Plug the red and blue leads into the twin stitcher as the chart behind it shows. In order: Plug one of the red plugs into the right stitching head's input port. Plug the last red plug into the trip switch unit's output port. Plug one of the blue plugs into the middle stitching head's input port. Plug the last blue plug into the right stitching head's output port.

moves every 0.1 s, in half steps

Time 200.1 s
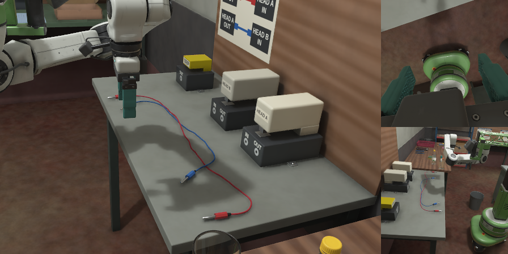C527 R466598463500600500526500403094e443576534

hold
B502503500
B506509500
B512518500
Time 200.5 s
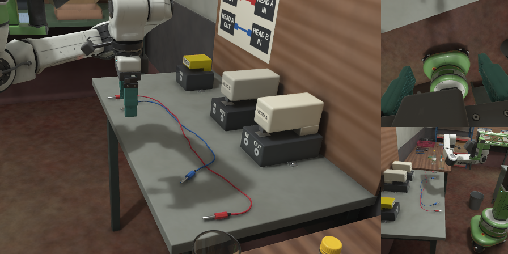C527 R467598466500600500526500403094e443576535

B517527500
R501500502 B522535500
B527542500
B531547500
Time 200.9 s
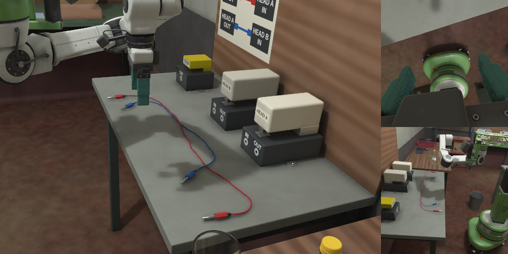C527 R473598485500600500526500403094e449576552

B534551500
B536554500
B536556499
B536555499
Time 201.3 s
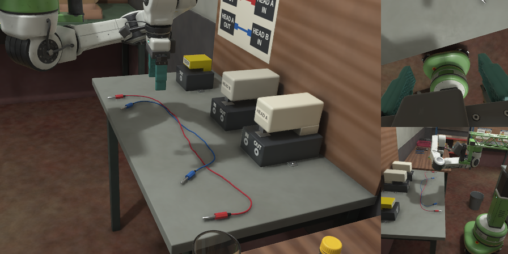C527 R482598512500600500526500403094e457576578

B535553500
B533550501
B529545500
B525539500
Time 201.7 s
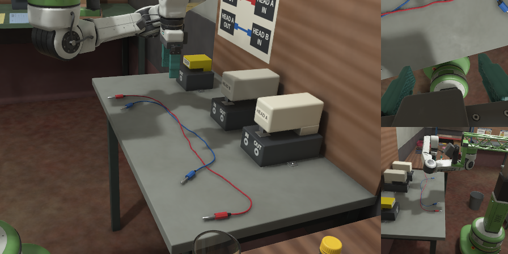C527 R490598535500600500526500403094e466576603

B520531500
B515523500
B509514500
hold
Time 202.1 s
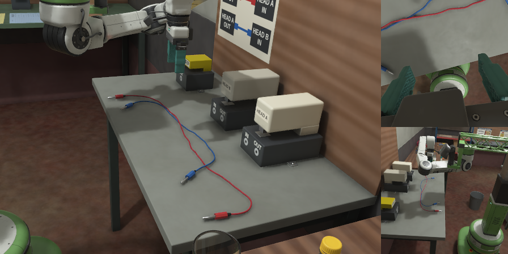C527 R493598545500600500526500403094e469576615

hold
hold
hold
R505506488500510500460e503488497
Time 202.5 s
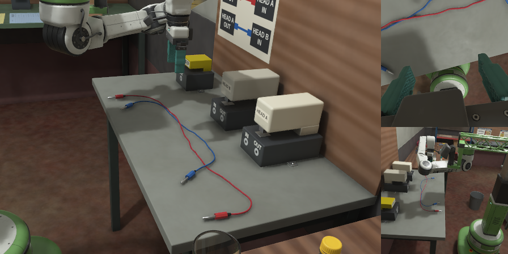C527 R493598545500600500525500403094e469576615

R510512474501524497460e506468494
R517522455501540496460e514454485
R521528441501552496500e520438477
R525534433499560496500e526444469
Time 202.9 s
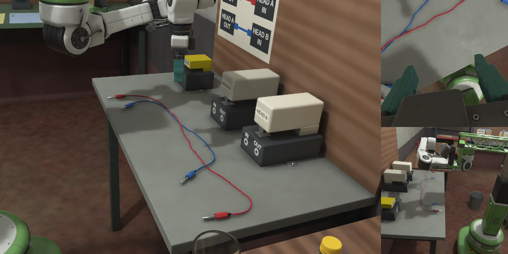C527 R496604535502600501495501400080e472567612

R527534433498566494460e536476461
R528536430496570495464e546510454
R527534428496570495500
R527534428496570495500
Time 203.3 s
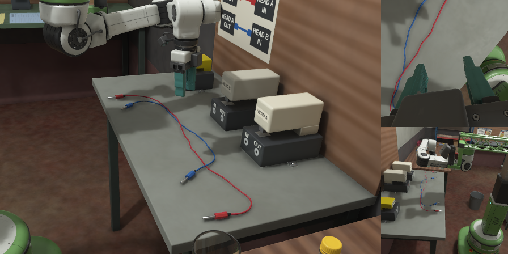C527 R502611520505600497447500415054e481566603

R525536429496570495500
R525536429496570495500
R525534429494570496500e535530451
R525534429494570496500e532530450
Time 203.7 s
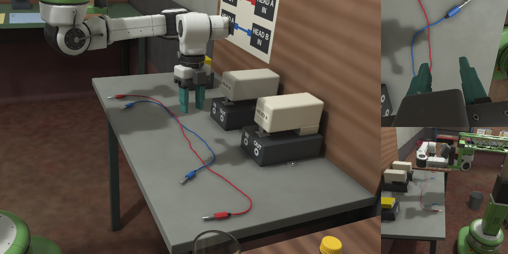C527 R507619505505599491413500451039e490574592

R525534429494568496500e532528448
R523536428493568498500e528530445
R524534429494570500500
R524534429494570500500
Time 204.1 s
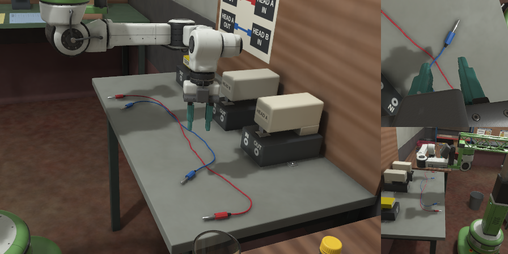C527 R512626490499599486400499499039e496580580

R522536430494570500500
R522536430494570500500
R522534430494570500500e518518433
R522534430494570500500
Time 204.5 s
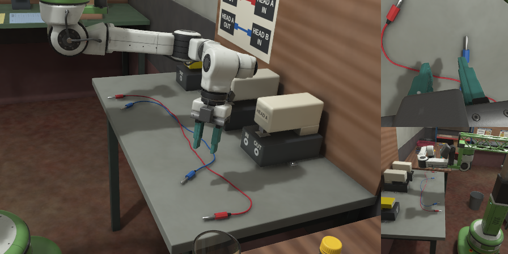C527 R517634475490598484412499548039e500586566

R522532432494570502500
R523536434495570504500
R523536434495568504500
R523534434497564503500
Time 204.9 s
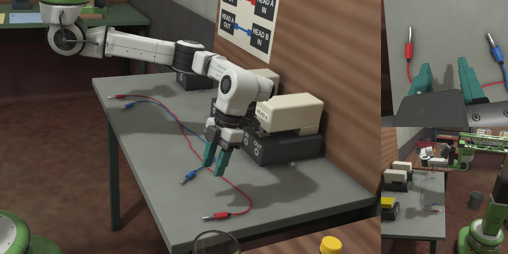C527 R522641461480597488446499584039e502590547

R522534432496560501500e499502398
R521534434498546501500e493498401
R522532438498532501500e488498405
R519524450500516500500
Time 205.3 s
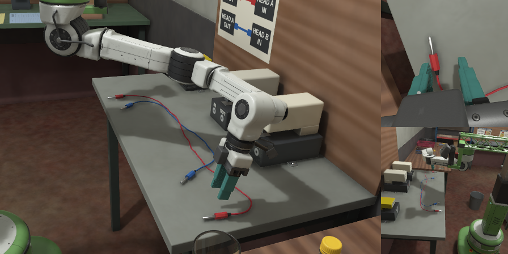C527 R526648448475597494473500596039e501590526

R514516464
R507508483499500498500
hold
hold
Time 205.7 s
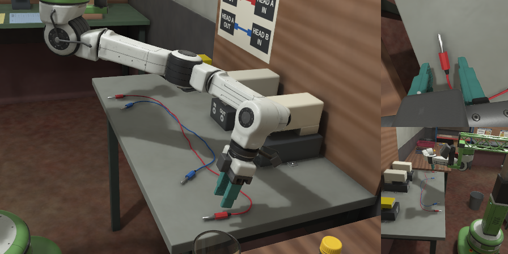C527 R527650445476597494474500597039e499591519

hold
R500514500
R502530499500498500500
R501546497
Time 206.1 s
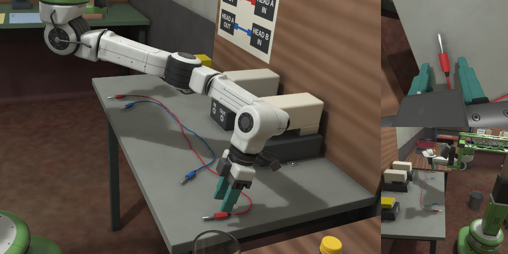C527 R528654445476597494473500596039e499592519

R501550497500498500500
R499546498500498500500
R500532500
R500516500500498500500
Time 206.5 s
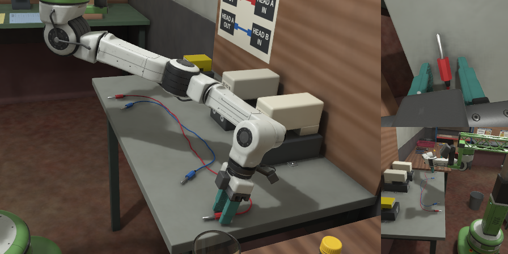C527 R528662444476597493472500596039e497597517

hold
hold
R500500500499500498461
hold
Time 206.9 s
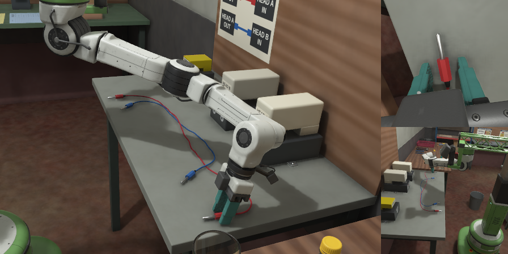C527 R528662444477597493472500596039e497597518

R500500500500500500500
hold
hold
hold
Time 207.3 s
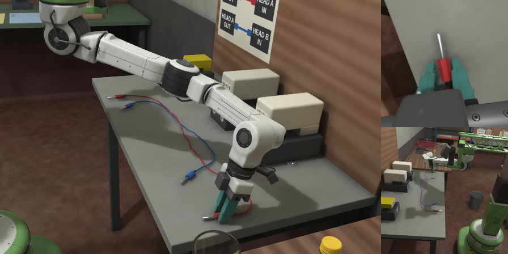C527 R528662444476597493472500596018e497597518

hold
hold
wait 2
R500486500
R500470500500498500500
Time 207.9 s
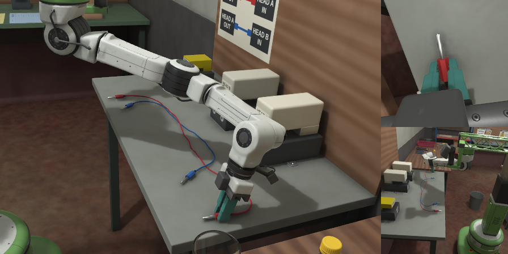C527 R528662444476597493472500596014e497597518

R500452500500488500500
R501446504500478500500
R502448514500462500500e515476546
R502456527500448500500e516482564
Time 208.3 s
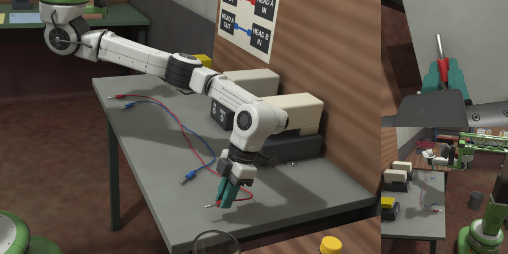C527 R528652445478597489457500590014e500593523

R503474541501436502500e513498580
R505488549499430503500e508508590
R507498554500428500500
R508500556500428500500
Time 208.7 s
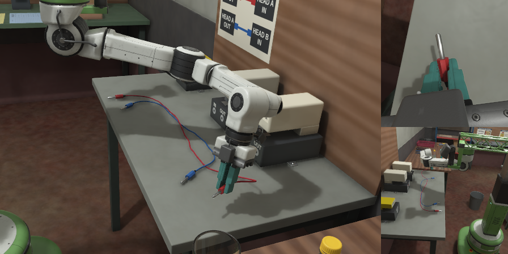C527 R529648455485597480420500560014e502593541

R505500555500428500500
R506500557501428502500e493504576
R506500557501428502500e492496572
R508500558501428502500
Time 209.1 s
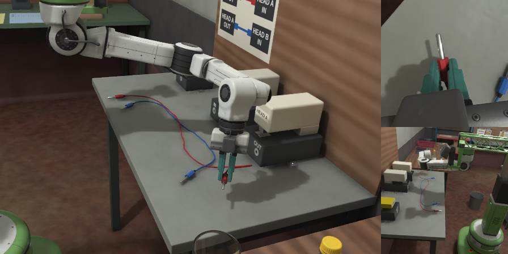C527 R531648467497597475401500512014e501594557

R508500558500428500500
R506498557500428500500
R506500559500428500500e486494553
R507500561501428502500e486490549
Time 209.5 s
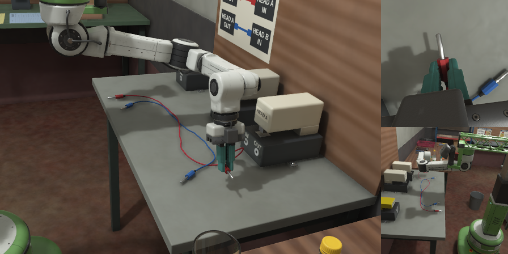C527 R532648479510597477408500461014e498594570

R507500561501428502500
R505500561503428501500
R505500561502428499500
R505500561500428500500
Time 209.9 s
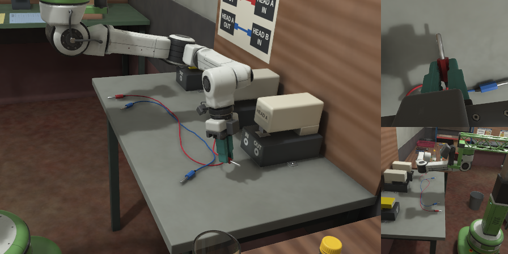C527 R534648492520597485439500420014e495593578

R505500561500428500500e487494531
R505500561500428500500e490490526
R503500562502428499500
R503502562500430500500
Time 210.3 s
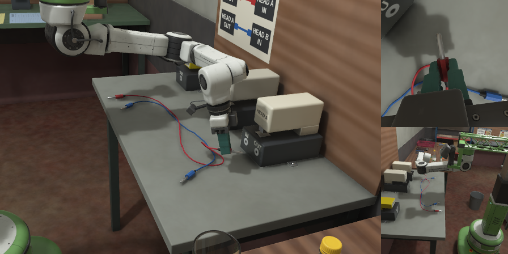C527 R535649505525597497487500401014e492593584

R505504561500434500500
R505510561500438500500
R504514558500452500500e485506524
R505518553500468500500
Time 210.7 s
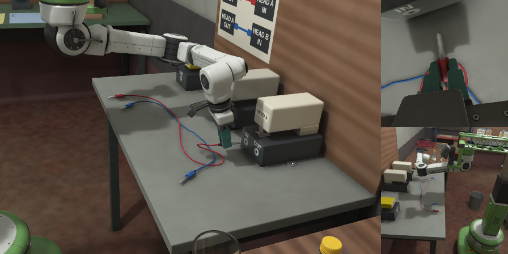C527 R536651517524597507530500405014e489595589

R505520542500484500500
R505520530
R503512516500498500500
hold
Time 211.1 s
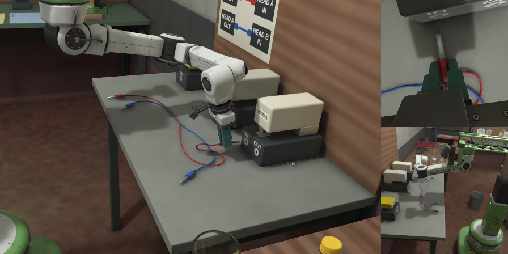C527 R537654524523597509537500407014e486597593

hold
R499498498
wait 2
R510500499
R523500499
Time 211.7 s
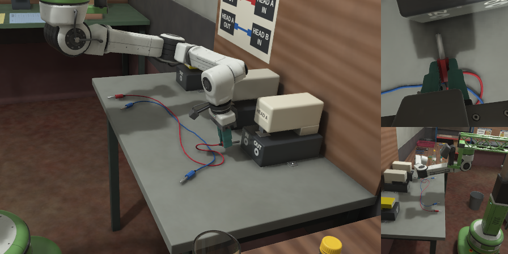C527 R538655524523597509537500407014e487597593

R528500502
R527500506
R526498508
R526498510
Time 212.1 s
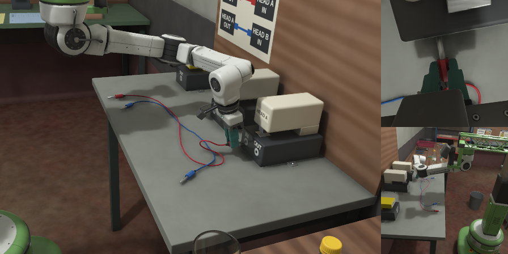C527 R544654525523597509537500407014e488597591

R527500512
R526500510
R533502512503500495500e505490496
R534502514504500492500
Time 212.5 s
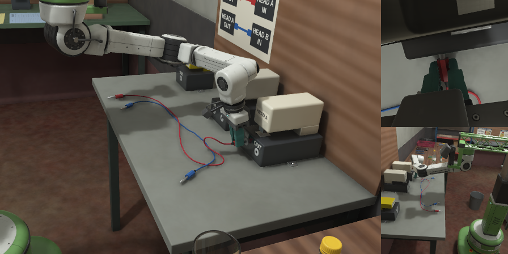C527 R547654526522597509537500407014e489596590

R541502516
R543502518
R534502514500500494500
R526502510500500494500
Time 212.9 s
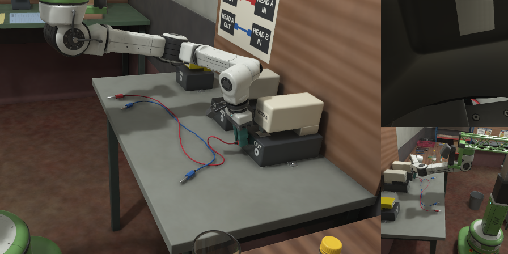C527 R550654528522597510537501407014e489596589

hold
hold
R512500505499500496500
R500500500
R497500499
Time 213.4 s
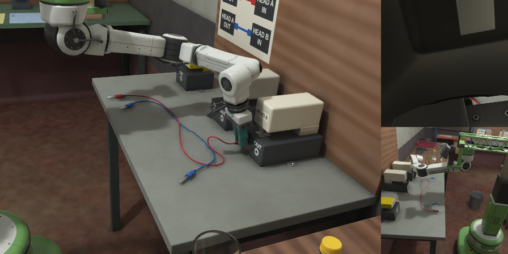C527 R550655528523597509537500407014e489596589

R498500501499500498500
hold
hold
R500498500500500500511
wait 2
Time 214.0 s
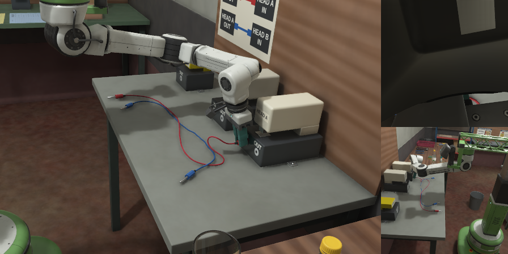C527 R550655528523597509537500407017e489596590

hold
hold
hold
R497492499500500500514
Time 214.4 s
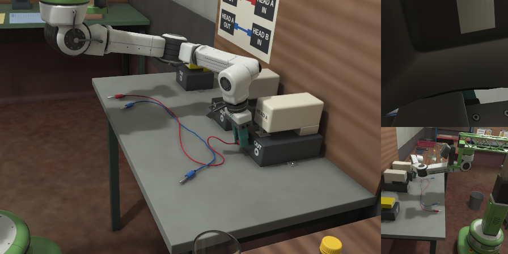C527 R550654528523597509537500407030e489596590

R492478496
R480462502
R464450514e486474530
R447458532500506500500e472476549
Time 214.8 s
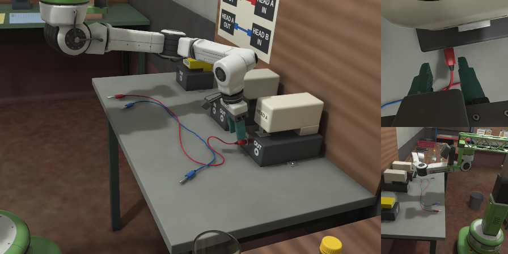C527 R545646529523597509536500407039e488593593

R432480549500516500500e449492571
R424498564500532500500e430504583
R421502567501548502500e417504588
R421504567501562502500e407502584
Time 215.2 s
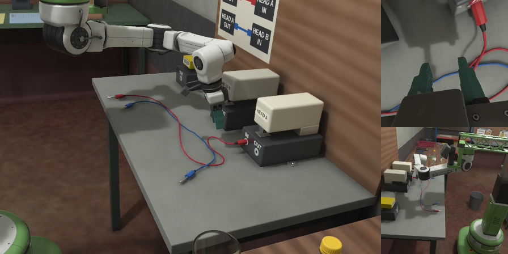C527 R529645542525597503510500401039e474592609

R422504565501570502500e397500584
R420504566500572500500e388500576
R420502566500574500500
R420504566501576502500
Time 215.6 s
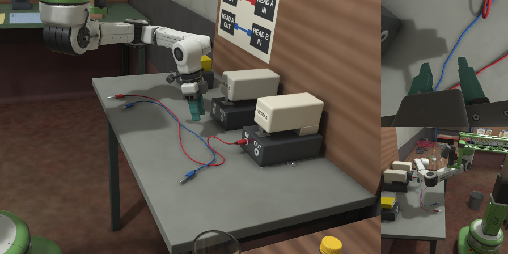C527 R513646556523597490459500409039e451592626

R420502566501576502500
R418504566501574502500
R418504566500574500500
R418504566500576500500e390494518
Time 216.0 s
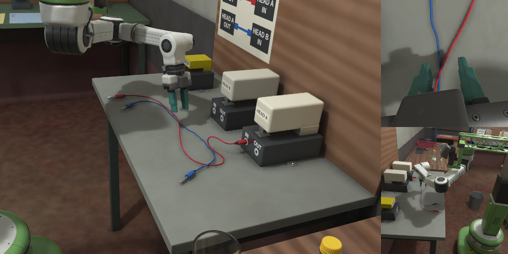C527 R496647570515597480418500442039e426593634

R419502568501576502500e401492511
R419502568501576502500e406488507
R417504569500576500500e411492499
R418504571500576500500e419486497
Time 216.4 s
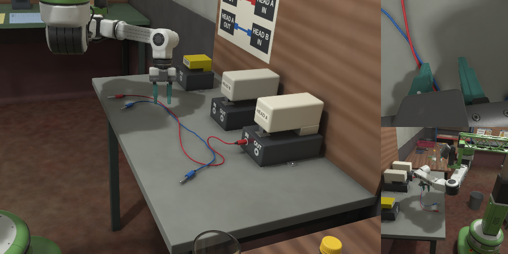C527 R479647585502597475400500493039e406591635

R418502571500576500500
R418504571500576500500
R418502571500574500500
R418504573501574502500e438476489
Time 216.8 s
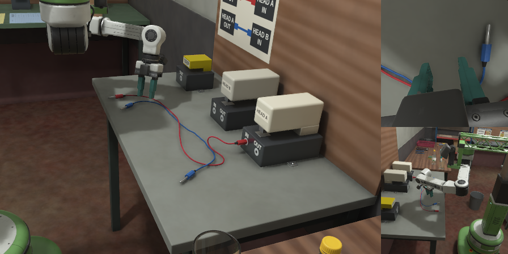C527 R462648600489597477411501545039e390589634

R418504573501576502500e439468488
R418504573500574500500
R419502574500568500500
R422502571502556499500
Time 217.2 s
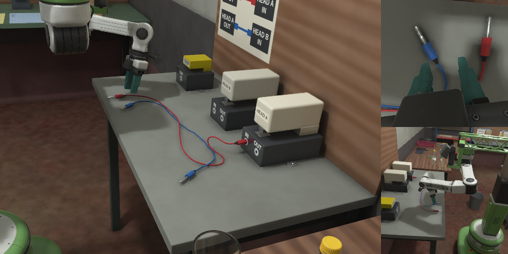C527 R445649616480597485443500582039e377583630

R428502565502542499500
R440502555501528502500e453478479
R456502539e467482488
R476500523
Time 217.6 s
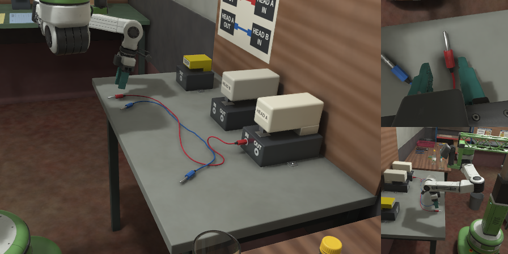C527 R434650626477597489458500591039e367579626

R490500509
hold
hold
hold
R502512499
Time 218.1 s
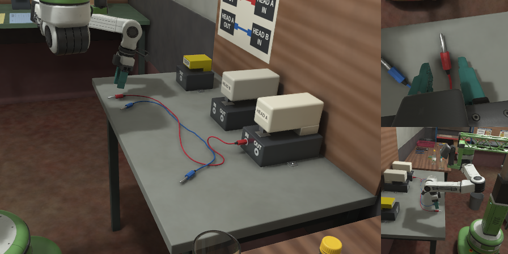C527 R433650627477597490458500591039e366579625

R502528499
R502544499
R500550500
R502544499
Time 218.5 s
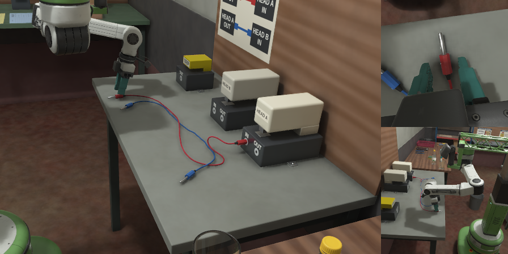C527 R434658627477597489458500591039e367584626

R500532500
R500516500
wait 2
R500498500500500500461
hold
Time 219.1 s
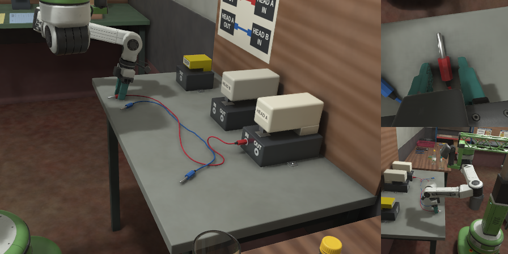C527 R434662627477597490458500591039e367587625

hold
hold
hold
hold
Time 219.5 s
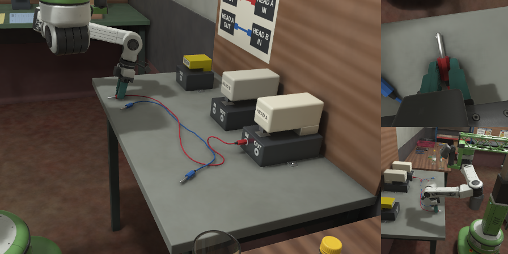C527 R434662627477597490458500591015e367587625

hold
hold
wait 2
R500486500
R500472500500498500500
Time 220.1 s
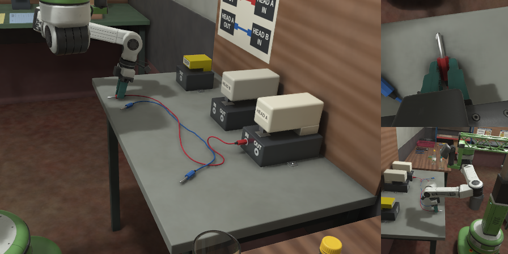C527 R434661627477597489458500591014e367586625

R501460497500488500500
R501456497500476500500
R507454502500460500500e493480498
R513458508500444500500e493484498
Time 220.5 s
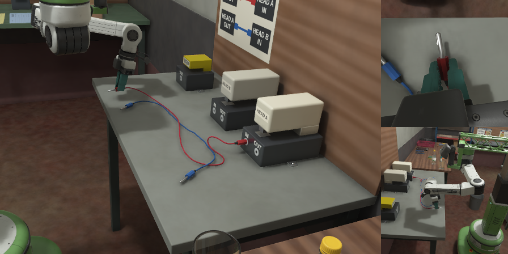C527 R434652627479597486443500582014e366582625

R524470515500434500500e505496503
R533482523500428500500e510506505
R538492528500426500500e510514505
R539496529500426500500e508514504
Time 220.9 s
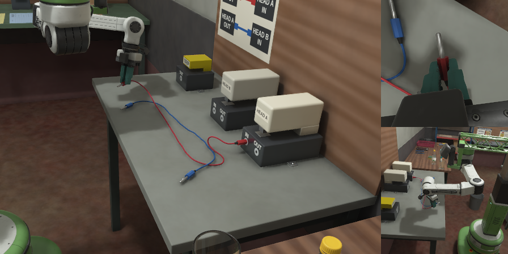C527 R441648631489597478410500544014e367583626

R539500529502426499500e512514505
R539502529502426499500e512512505
R540500531500426500500e509514503
R540500531500426500500e509512503
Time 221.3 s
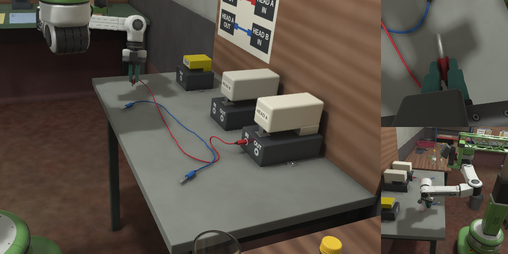C527 R449648637501597475400499492014e369586627

R540500531502426499500e505506503
R538500534502426499500e505504503
R538500534500426500500e509508503
R538500534500426500500e509506503
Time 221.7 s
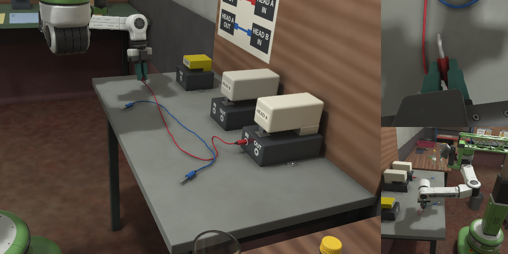C527 R457648644514597479418499442014e372587628

R538502534502426499500e510498505
R537500536502424499500e513496506
R537498536500424500500e513496506
R536500535500426500500e520496508
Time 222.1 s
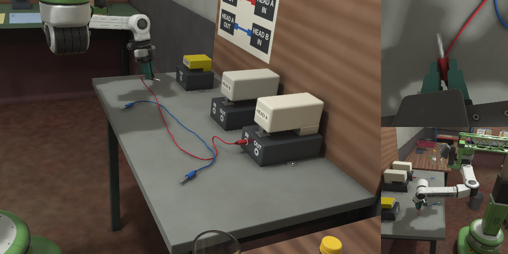C527 R465648651522597490460500408014e374587629

R536502535500426500500e522492510
R536504535502426499500e525488511
R534508535502430499500
R534508535500438500500
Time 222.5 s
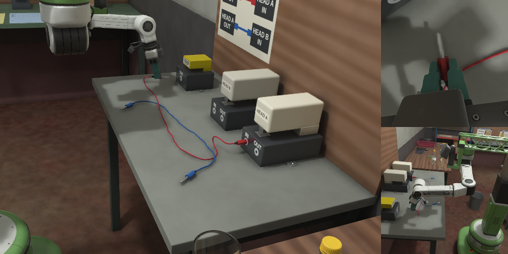C527 R473649659524597503511500401014e380585631

R531512532500450500500
R530516528500466500500
R526518523500482500500
R523518518
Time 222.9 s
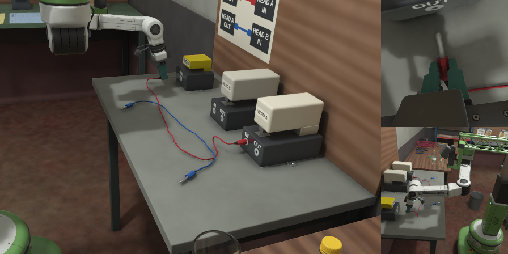C527 R479653665523597509537500407014e388587633

R514512510
R505504503
hold
hold
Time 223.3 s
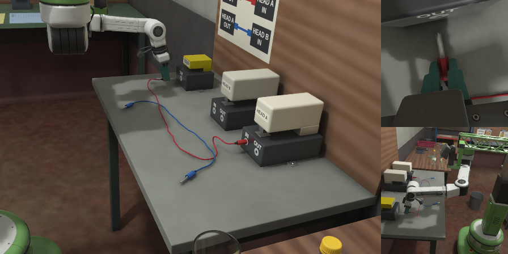C527 R481654666523597509537500407014e390588634

hold
R510500499
R521500500e523494505
R528498502
R527498506
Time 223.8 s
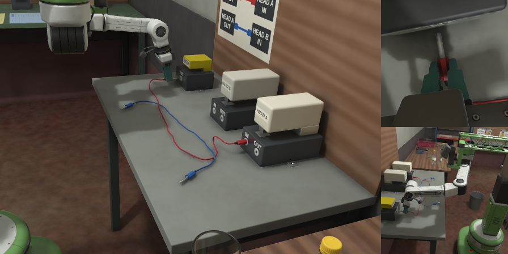C527 R484654666523597509537500407014e394587635

R526500510
R528500510e526514502
R529500512e528520502
R526500510e525518500
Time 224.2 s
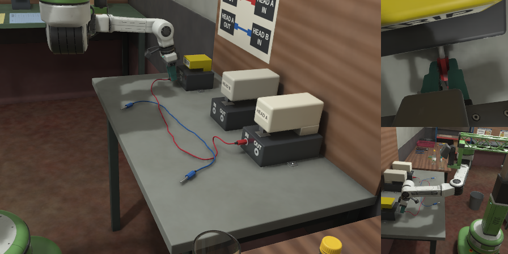C527 R489654668522597508537500407014e399589635

R533500512503500495500
R536502514504500492500
R541502516
R543502518
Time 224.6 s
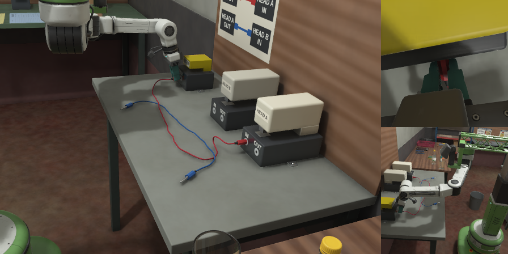C527 R493654669523597508536499407014e403591635

hold
hold
hold
R531502513506500492500
R536502514
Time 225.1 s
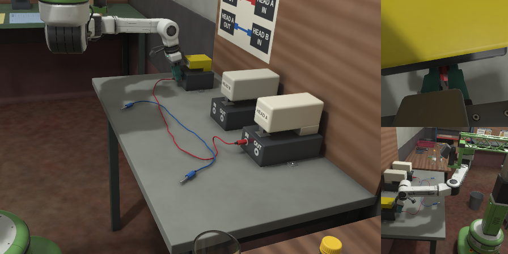C527 R494654670521597508537499407014e405591635

hold
R503502501500500500500
hold
hold
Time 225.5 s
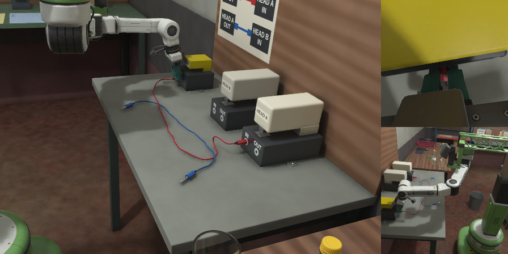C527 R494654670521598507537499407014e405591635

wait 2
R504502501500500500511
R504502501502500499500
R503500501502500499525
R500488500
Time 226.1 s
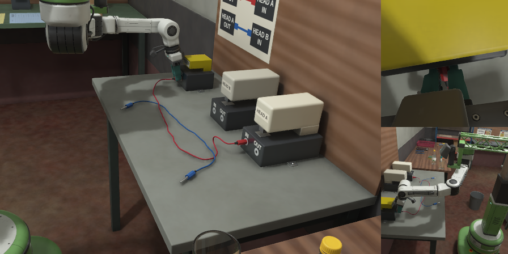C527 R494654670521598508537500407016e405591635

R492474496
R484460490
R478458484500502500500e474500498
R474468471500510500500
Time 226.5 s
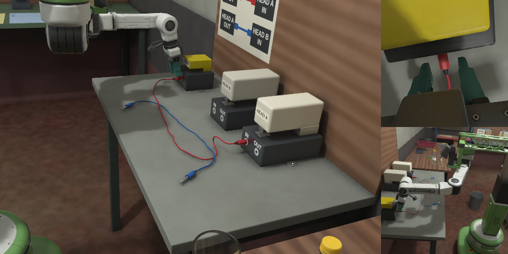C527 R491647668521597508536500407039e401589635

R471484461500522500500
R469494455500538500500
R470500451500550500500
R470504451500560500500
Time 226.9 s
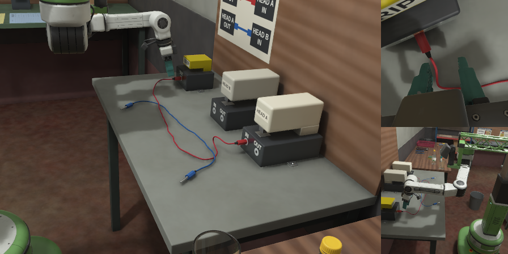C527 R485645659522597503513500401039e393591634

R471504448500566500500e468508491
R469504449500568500500e472506492
R469504449500568500500e472504492
R470504451498568501500e477504493
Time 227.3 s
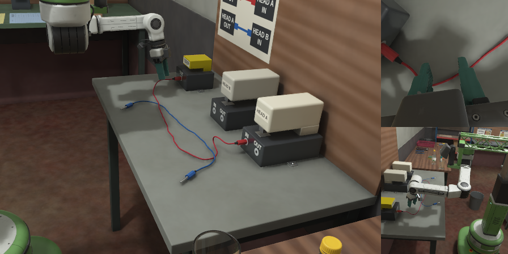C527 R478646649522597493465501406039e386593632

R470504451498568501500
R467504450498566501500
R467504450499566498500
R468504452499568498500e484500495
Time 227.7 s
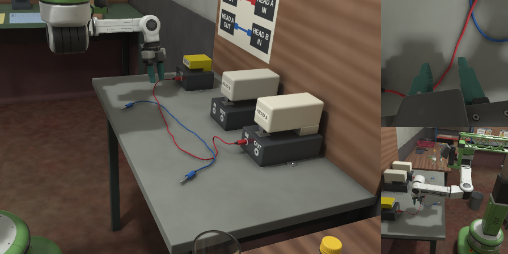C527 R472647639516597483425501433039e382594630

R466504452500568500500e486496496
R466504452498568501500e491498497
R466504452498568501500e494484500
R466504454498568501500e494478502
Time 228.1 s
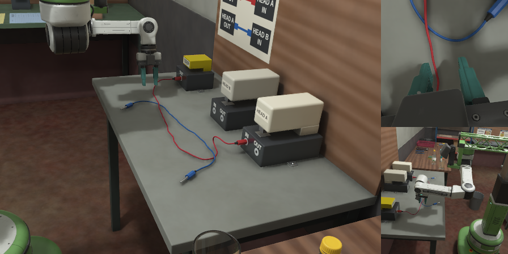C527 R465648629506597477403501477039e379593630

R464502455500568500500e494486500
R466504452500568500500e496494499
R466504454500566500500e496492499
R467504456498562501500
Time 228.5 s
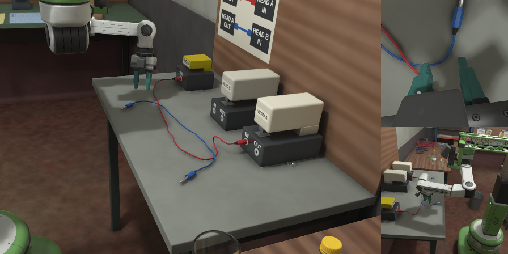C527 R457649619494597477403500525039e378590630

R467502456498556501500
R466504454499544503500
R469504455500530500500
R473502462500516500500
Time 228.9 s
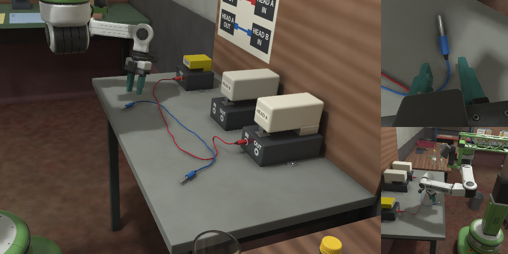C527 R450650610487597480417500555039e376590629

R479502469
R488502481
hold
hold
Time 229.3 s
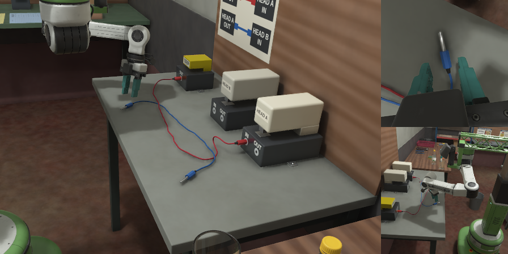C527 R447650606486597480418500557039e374591628

hold
R500512500
R500526500500498500500e504508499
R499540498500496500500
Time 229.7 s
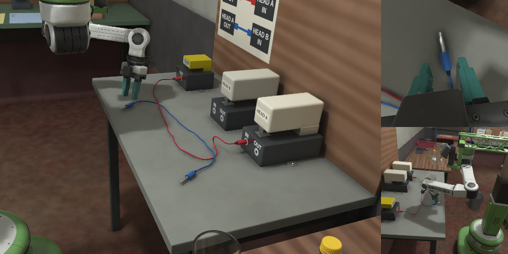C527 R447654606486597480418500557039e374592628

R499546498500496500500
R499542498
R500530500500498500500
R500516500
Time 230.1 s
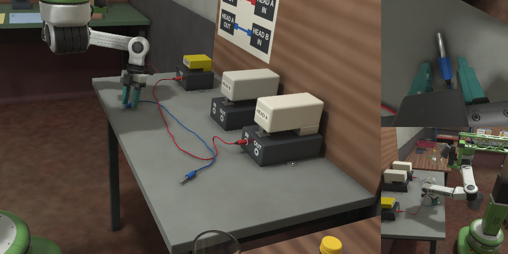C527 R447662605486597479416500555039e374596627

hold
hold
R500498500500500500461
hold
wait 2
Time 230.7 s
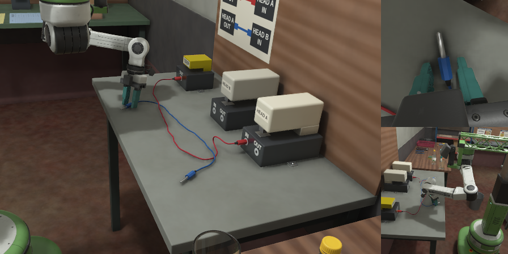C527 R447662605486597479416500555032e374597627

hold
hold
hold
hold
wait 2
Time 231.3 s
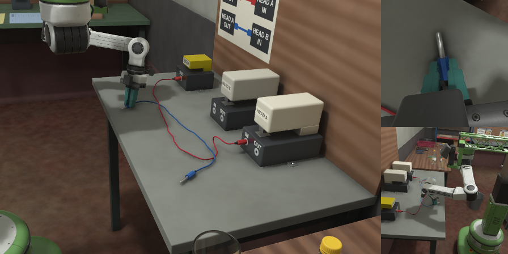C527 R447662605486597479416500555014e374597627

R500486500
R500470500500498500500
R502452499500488500500
R505442496500476500500
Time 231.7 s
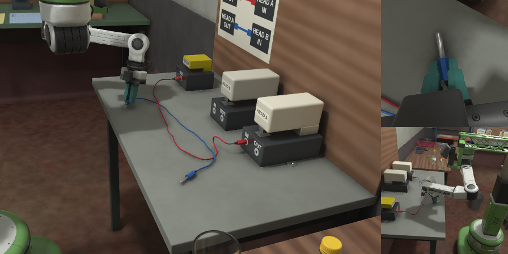C527 R447657605487597479415500552014e373594627

R522446491500460500500
R541460483498446501500e516490510
R556478478498434501500
R562492476500428500500
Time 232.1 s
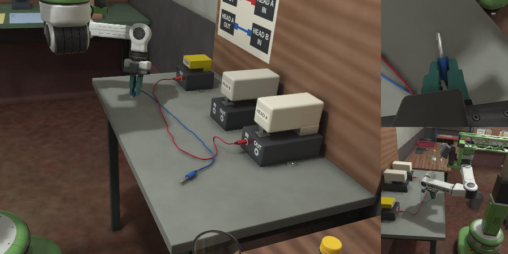C527 R455648602495597475402500518014e376592629

R565500475500426500500
R566500477500426500500
R566500477500426500500e539510511
R566500477500426500500
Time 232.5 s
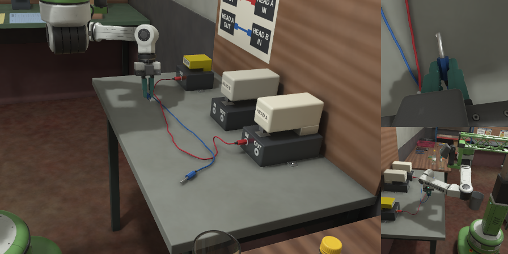C527 R468648597508597476406500466014e384596631

R564500477500426500500
R565500479500424500500
R565500479502424499500
R565500479502426499500
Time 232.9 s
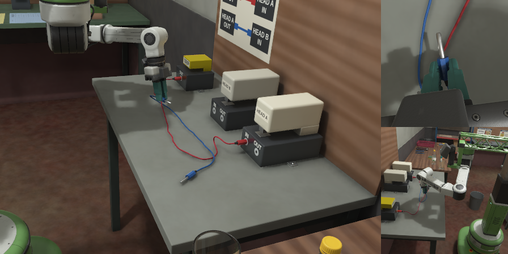C527 R482648593519597484437500422014e395598633

R563500480500426500500e572506508
R561500480500424500500e578502507
R561500480500424500500e583504503
R561502480500426500500e589510497
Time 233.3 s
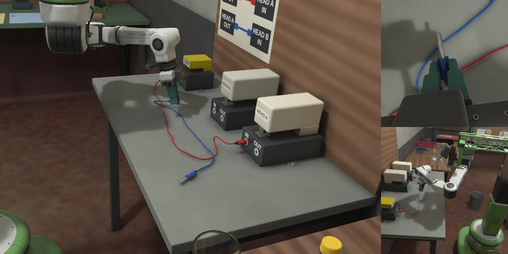C527 R495648588524597496486500401014e411600634

R561506480500430500500e590512492
R559508481500438500500e590512486
R557514482500452500500e579514483
R553520483500466500500e568514482
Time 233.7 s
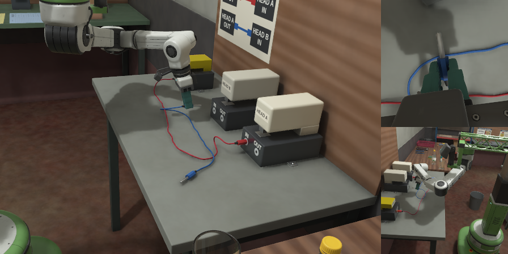C527 R508650584523597507529500404014e429602631

R542522487501482497500
R529518493
R516508497500498500500
hold
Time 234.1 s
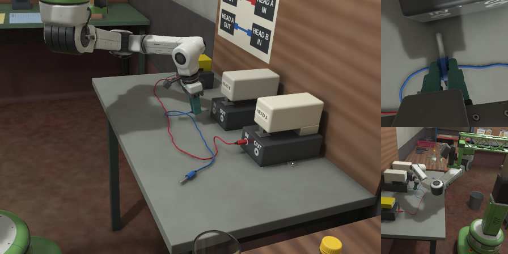C527 R514654582523597509537500407014e436604628

R500500500500500500500
hold
hold
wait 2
R497498499
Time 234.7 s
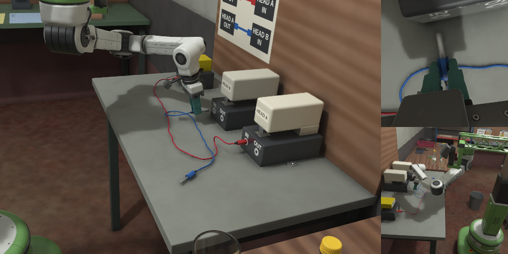C527 R514654582523597509537500407014e437604628

hold
hold
hold
R512500498
R523500499
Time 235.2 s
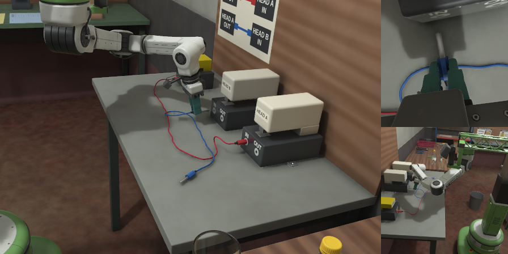C527 R515654582523597509537500407014e437604628

R528500502
R527498506
R526498508
R526500510
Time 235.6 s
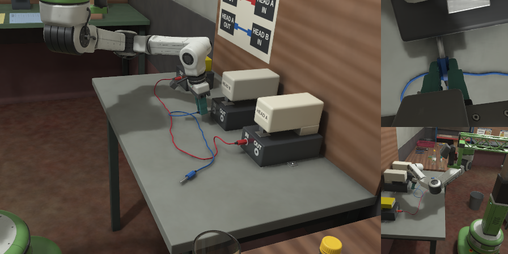C527 R521654583522597509537500407014e441604627

R526500510
R526500510
R531500513501500496500
R534502514504500492500
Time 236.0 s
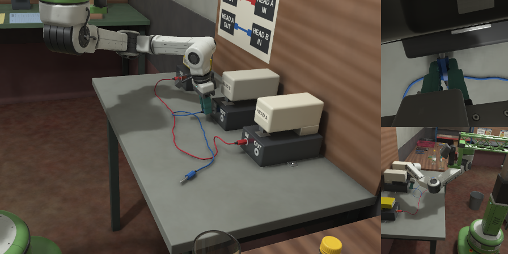C527 R524654584521597509537500407014e444604626

R542502518503500491500e511496496
R539502517e513494496
R529500512e510494497
R527500512502500493500
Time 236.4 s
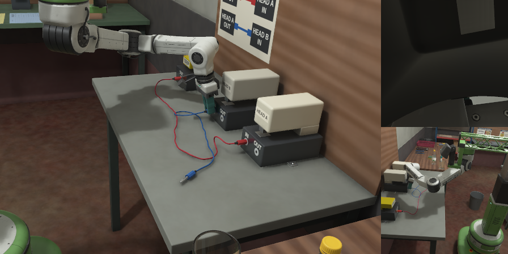C527 R527654586521597509537500407014e446603625

hold
hold
R513500506502500493500
R501500502501500496500
R498500501
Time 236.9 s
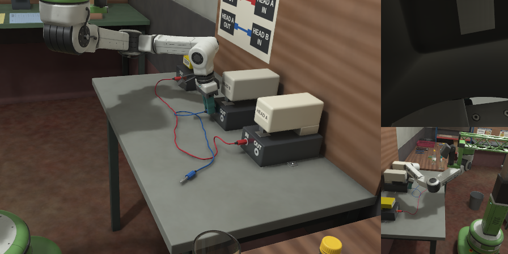C527 R527654586522597509537500407014e445603626

hold
R500498500
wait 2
R500498500502500499511
hold
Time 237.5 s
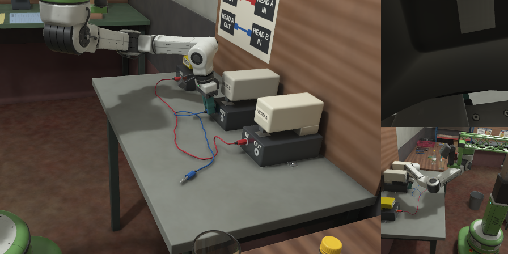C527 R527654586522597509537500407014e445603626

hold
R498498501499500498500
hold
hold
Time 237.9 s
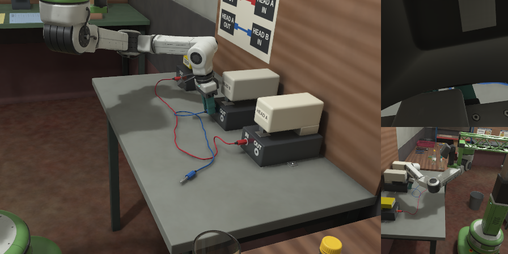C527 R527654586523597509537500407025e444603626

R497494499500500500514
R494480496
R488464489
R484454478
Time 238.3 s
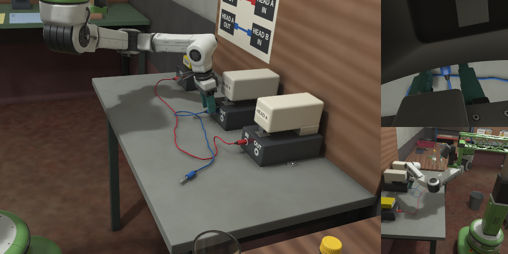C527 R526650585523597509537500407039e444602626

R484458463500506500500
R486476444500516500500e522484495
R489492432500530500500e525490492
R491502427500544500500e524498490
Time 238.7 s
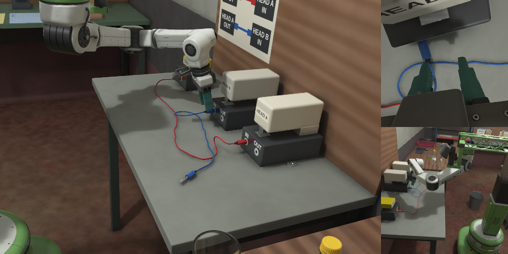C527 R523645574524597506526500403039e448598626

R493504425500558500500e522504489
R493504425500566500500e522502489
R491502425500568500500e524500488
R489504426500570500500e527500485
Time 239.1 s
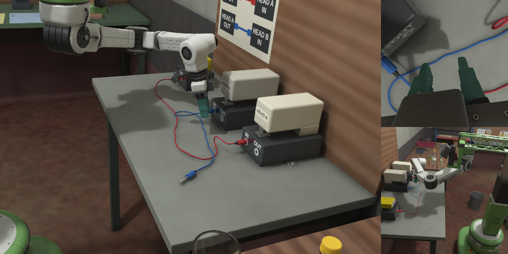C527 R521645559524597496482500402039e453599623

R491504425498570501500e530502482
R491504425498570501500e532502481
R489502426500570500500
R487502426500570500500
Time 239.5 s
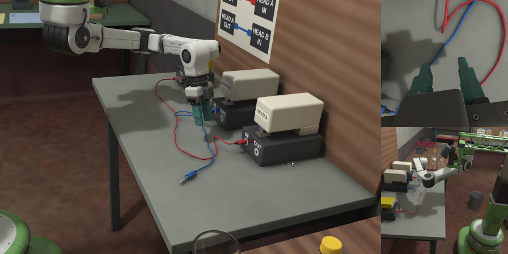C527 R518646543519597484436500423039e460599619

R487504428500570500500
R487504428500570500500
R487504428500570500500e547498464
R487502428498570501500e548496459
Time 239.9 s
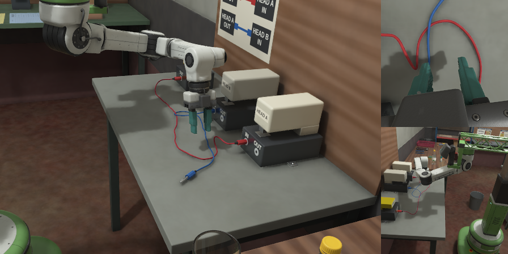C527 R516647528509597477407500464039e469599612

R487502428498570501500e549494457
R487502428499570498500
R487504428499568498500
R486504431500568500500
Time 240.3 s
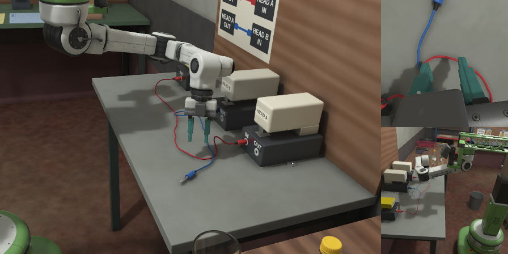C527 R513648513497597475401500514039e479598602

R487504433500568500500
R489504432500564500500
R489502432500552500500e544492433
R489502432500538500500e539490437
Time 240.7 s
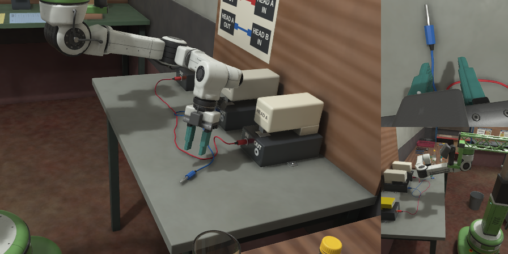C527 R510649499486597480417499556039e489598588

R491502440499524498500
R493502452
R497500470498502501500
R498500486
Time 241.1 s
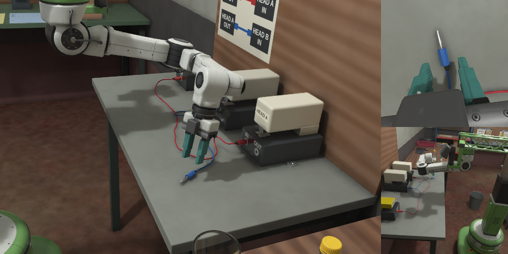C527 R509649489484597481423500564039e494598579

hold
R500500500
hold
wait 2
R500512500500498500500
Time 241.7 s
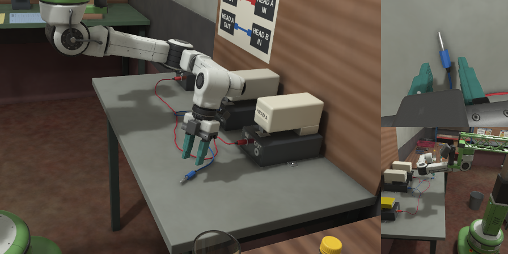C527 R509649488484597481423500564039e494598578

R499528498500496500500
R497544499500494500500
R497552497500492500500
R499546498500492500500
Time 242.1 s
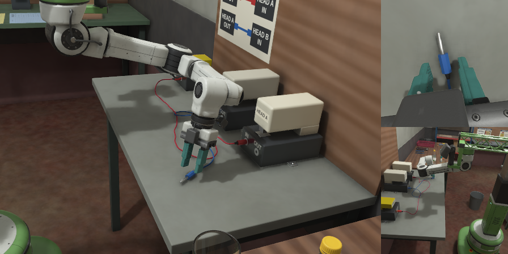C527 R509658488484597480421500561039e492603578

R499532498e496510501
R500514500
R500504500
hold
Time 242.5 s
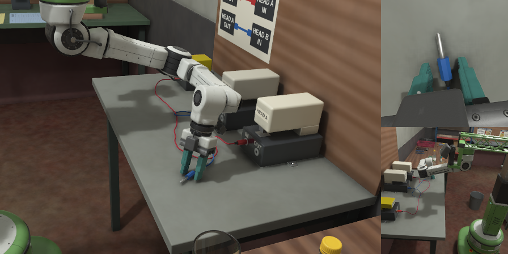C527 R509662488485597480420500560039e492605578

R500500500500498500461
hold
hold
hold
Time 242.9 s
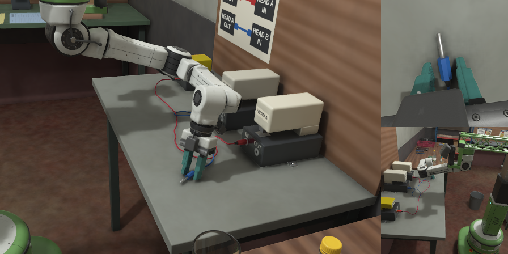C527 R509662488485597480419500559029e492605578

hold
hold
hold
hold
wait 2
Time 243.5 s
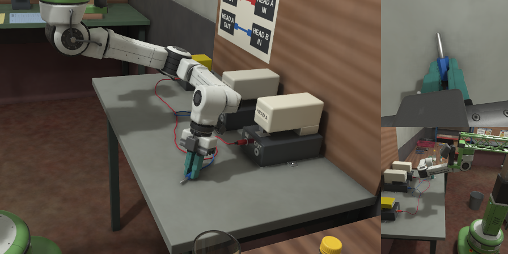C527 R509662488485597480419500559014e492605578

R500486500
R500474500
R500468500500490500500
R500466500500478500500
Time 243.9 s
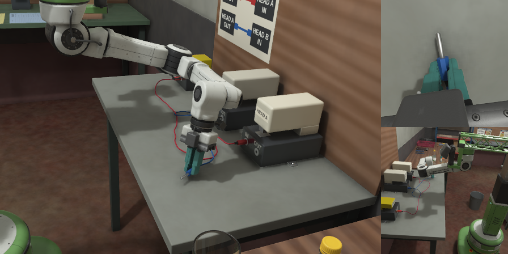C527 R509658488485597479418500557014e492603579

R502464499500462500500
R506464498500450500500
R511468503500440500500e498484513
R520472508500434500500e497482516
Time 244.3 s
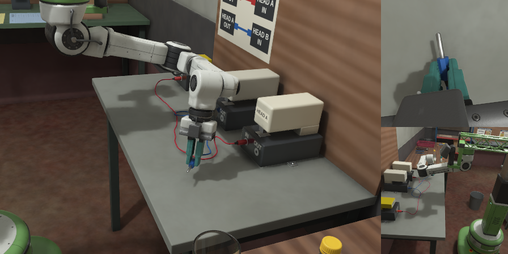C527 R510651488493597476404500526014e492600582

R525480513500432500500e495484518
R530488515500432500500e495494512
R533494517500432500500e495500510
R533498519500432500500e496498508
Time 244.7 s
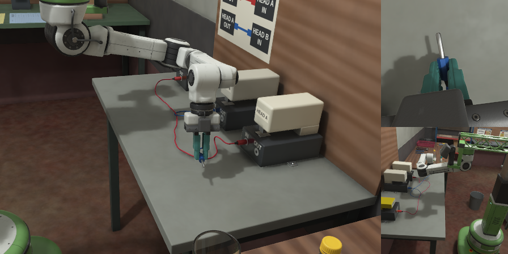C527 R516648491506597475403500478014e491599585

R534500521500432500500e497496505
R534500521500432500500e500498500
R534500521500432500500e501498497
R532500521500432500500e504498492
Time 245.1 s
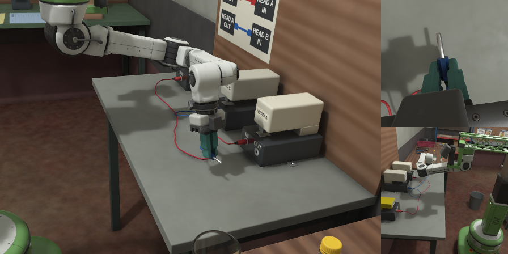C527 R523648495516597481425500434014e490598585

R532500521500430500500e505498490
R532502521500430500500e506500487
R532502521500432500500e508500485
R530502522500432500500e507504483
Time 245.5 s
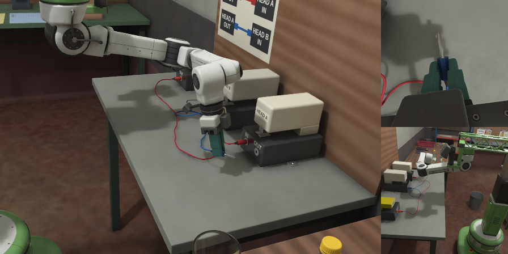C527 R530649499523597491465500406014e492598583

R530504522500432500500e508502480
R530506522500432500500e508502480
R528508522500436500500
R528510521500442500500
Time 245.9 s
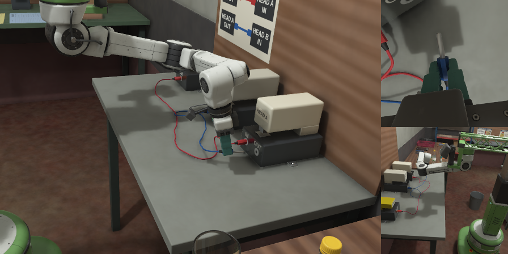C527 R536650504524597503513499401014e493599580

R527512519502456499500
R526514517500470500500
R523514514500484500500
R518514511
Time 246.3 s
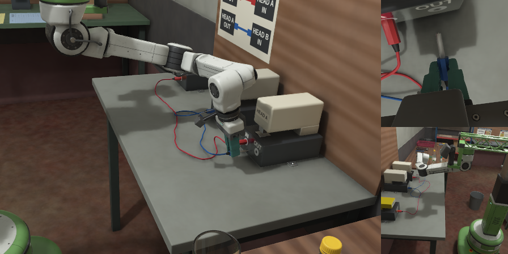C527 R542653508523597509537500407014e493601577

R511510507
hold
hold
hold
R510498499
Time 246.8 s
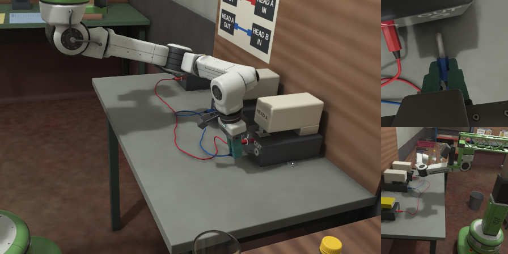C527 R543654509523597509537500407014e493602577

R522498497
R527498500e507490489
R527500506e504490494
R526498508e503492497
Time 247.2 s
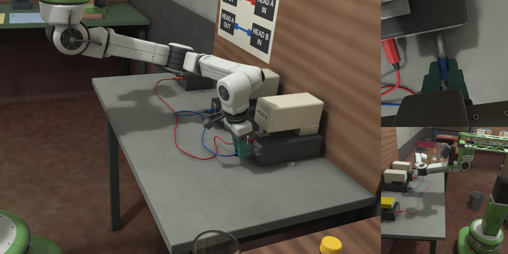C527 R548654509523597509537500407014e494600575

R526498508e503494497
R526500510
R526500510
R534500514501500496500
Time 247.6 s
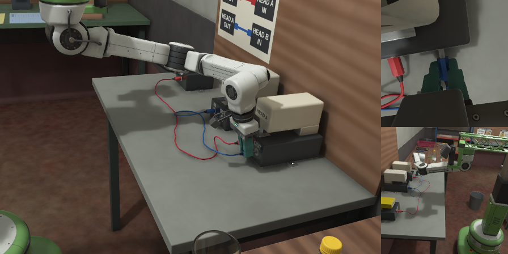C527 R553654510522597509537500407014e495599574

R534502514502500493500
R541502516
R546502519
R536502514
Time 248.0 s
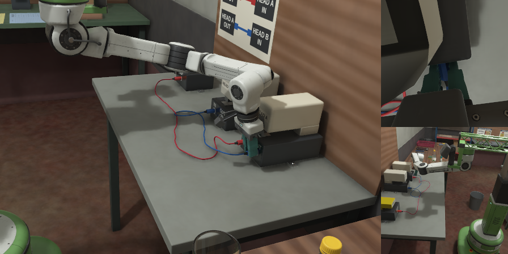C527 R556654512522597510537501407014e495599573

hold
hold
R512500505500500494500
R500500500499500496500
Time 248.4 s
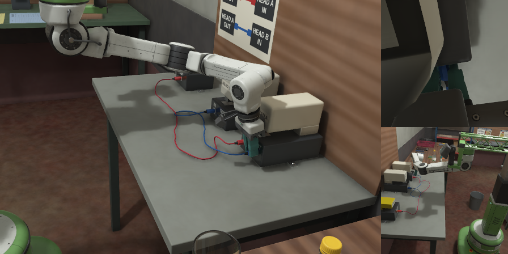C527 R556654512522597509537501407014e495599573

R497498499
hold
hold
R498498501500500500511
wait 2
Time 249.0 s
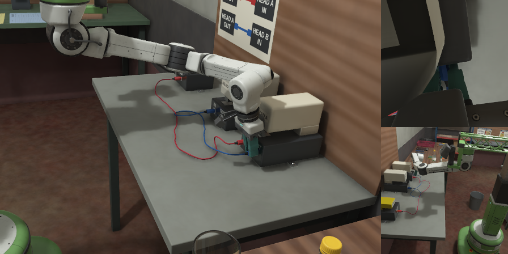C527 R556654512522597509537500407015e495599574

hold
hold
R500500500
R500498500500500500514
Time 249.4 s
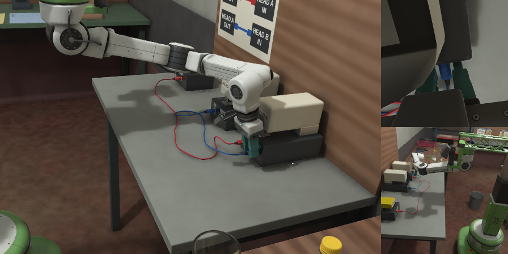C527 R556654512522597509537500407030e495599574

R497488499
R492474496
R483454493e502476508
R474438490500500500521e504468507
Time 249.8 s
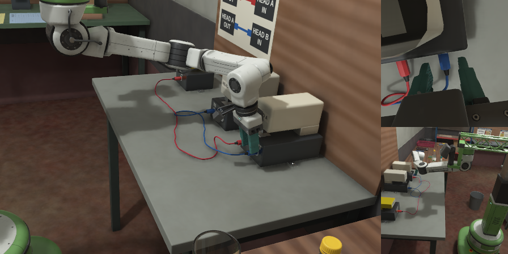C527 R554647511523597509537500407044e496597575

R461426483e505460509
R449422479
R450426481
R455438483e506458498
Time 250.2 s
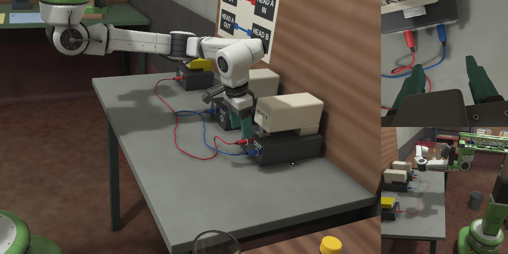C527 R544632507523597509537500407060e497589576

R466456486e504454501
R478470490e504462499
R488484495
hold
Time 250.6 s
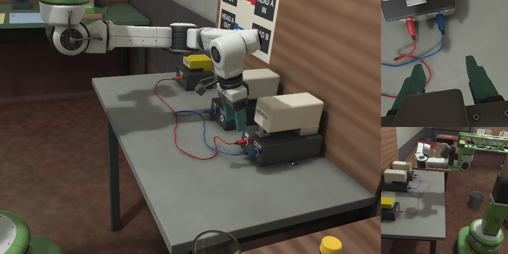C527 R540626505523597509537500407060e497582576

hold
hold
hold
hold
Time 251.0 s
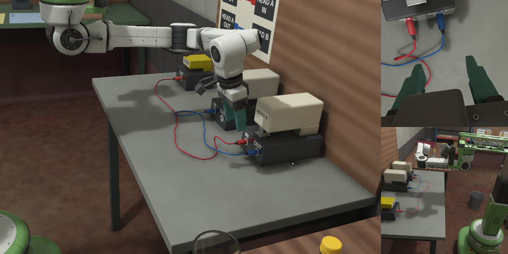C527 R540626505523597509537500407060e497582576

hold
hold
hold
hold
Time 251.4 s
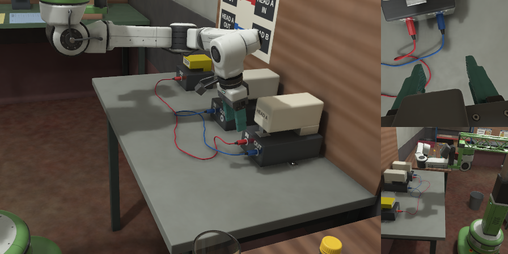C527 R540626505523597509537500407060e497582576

done
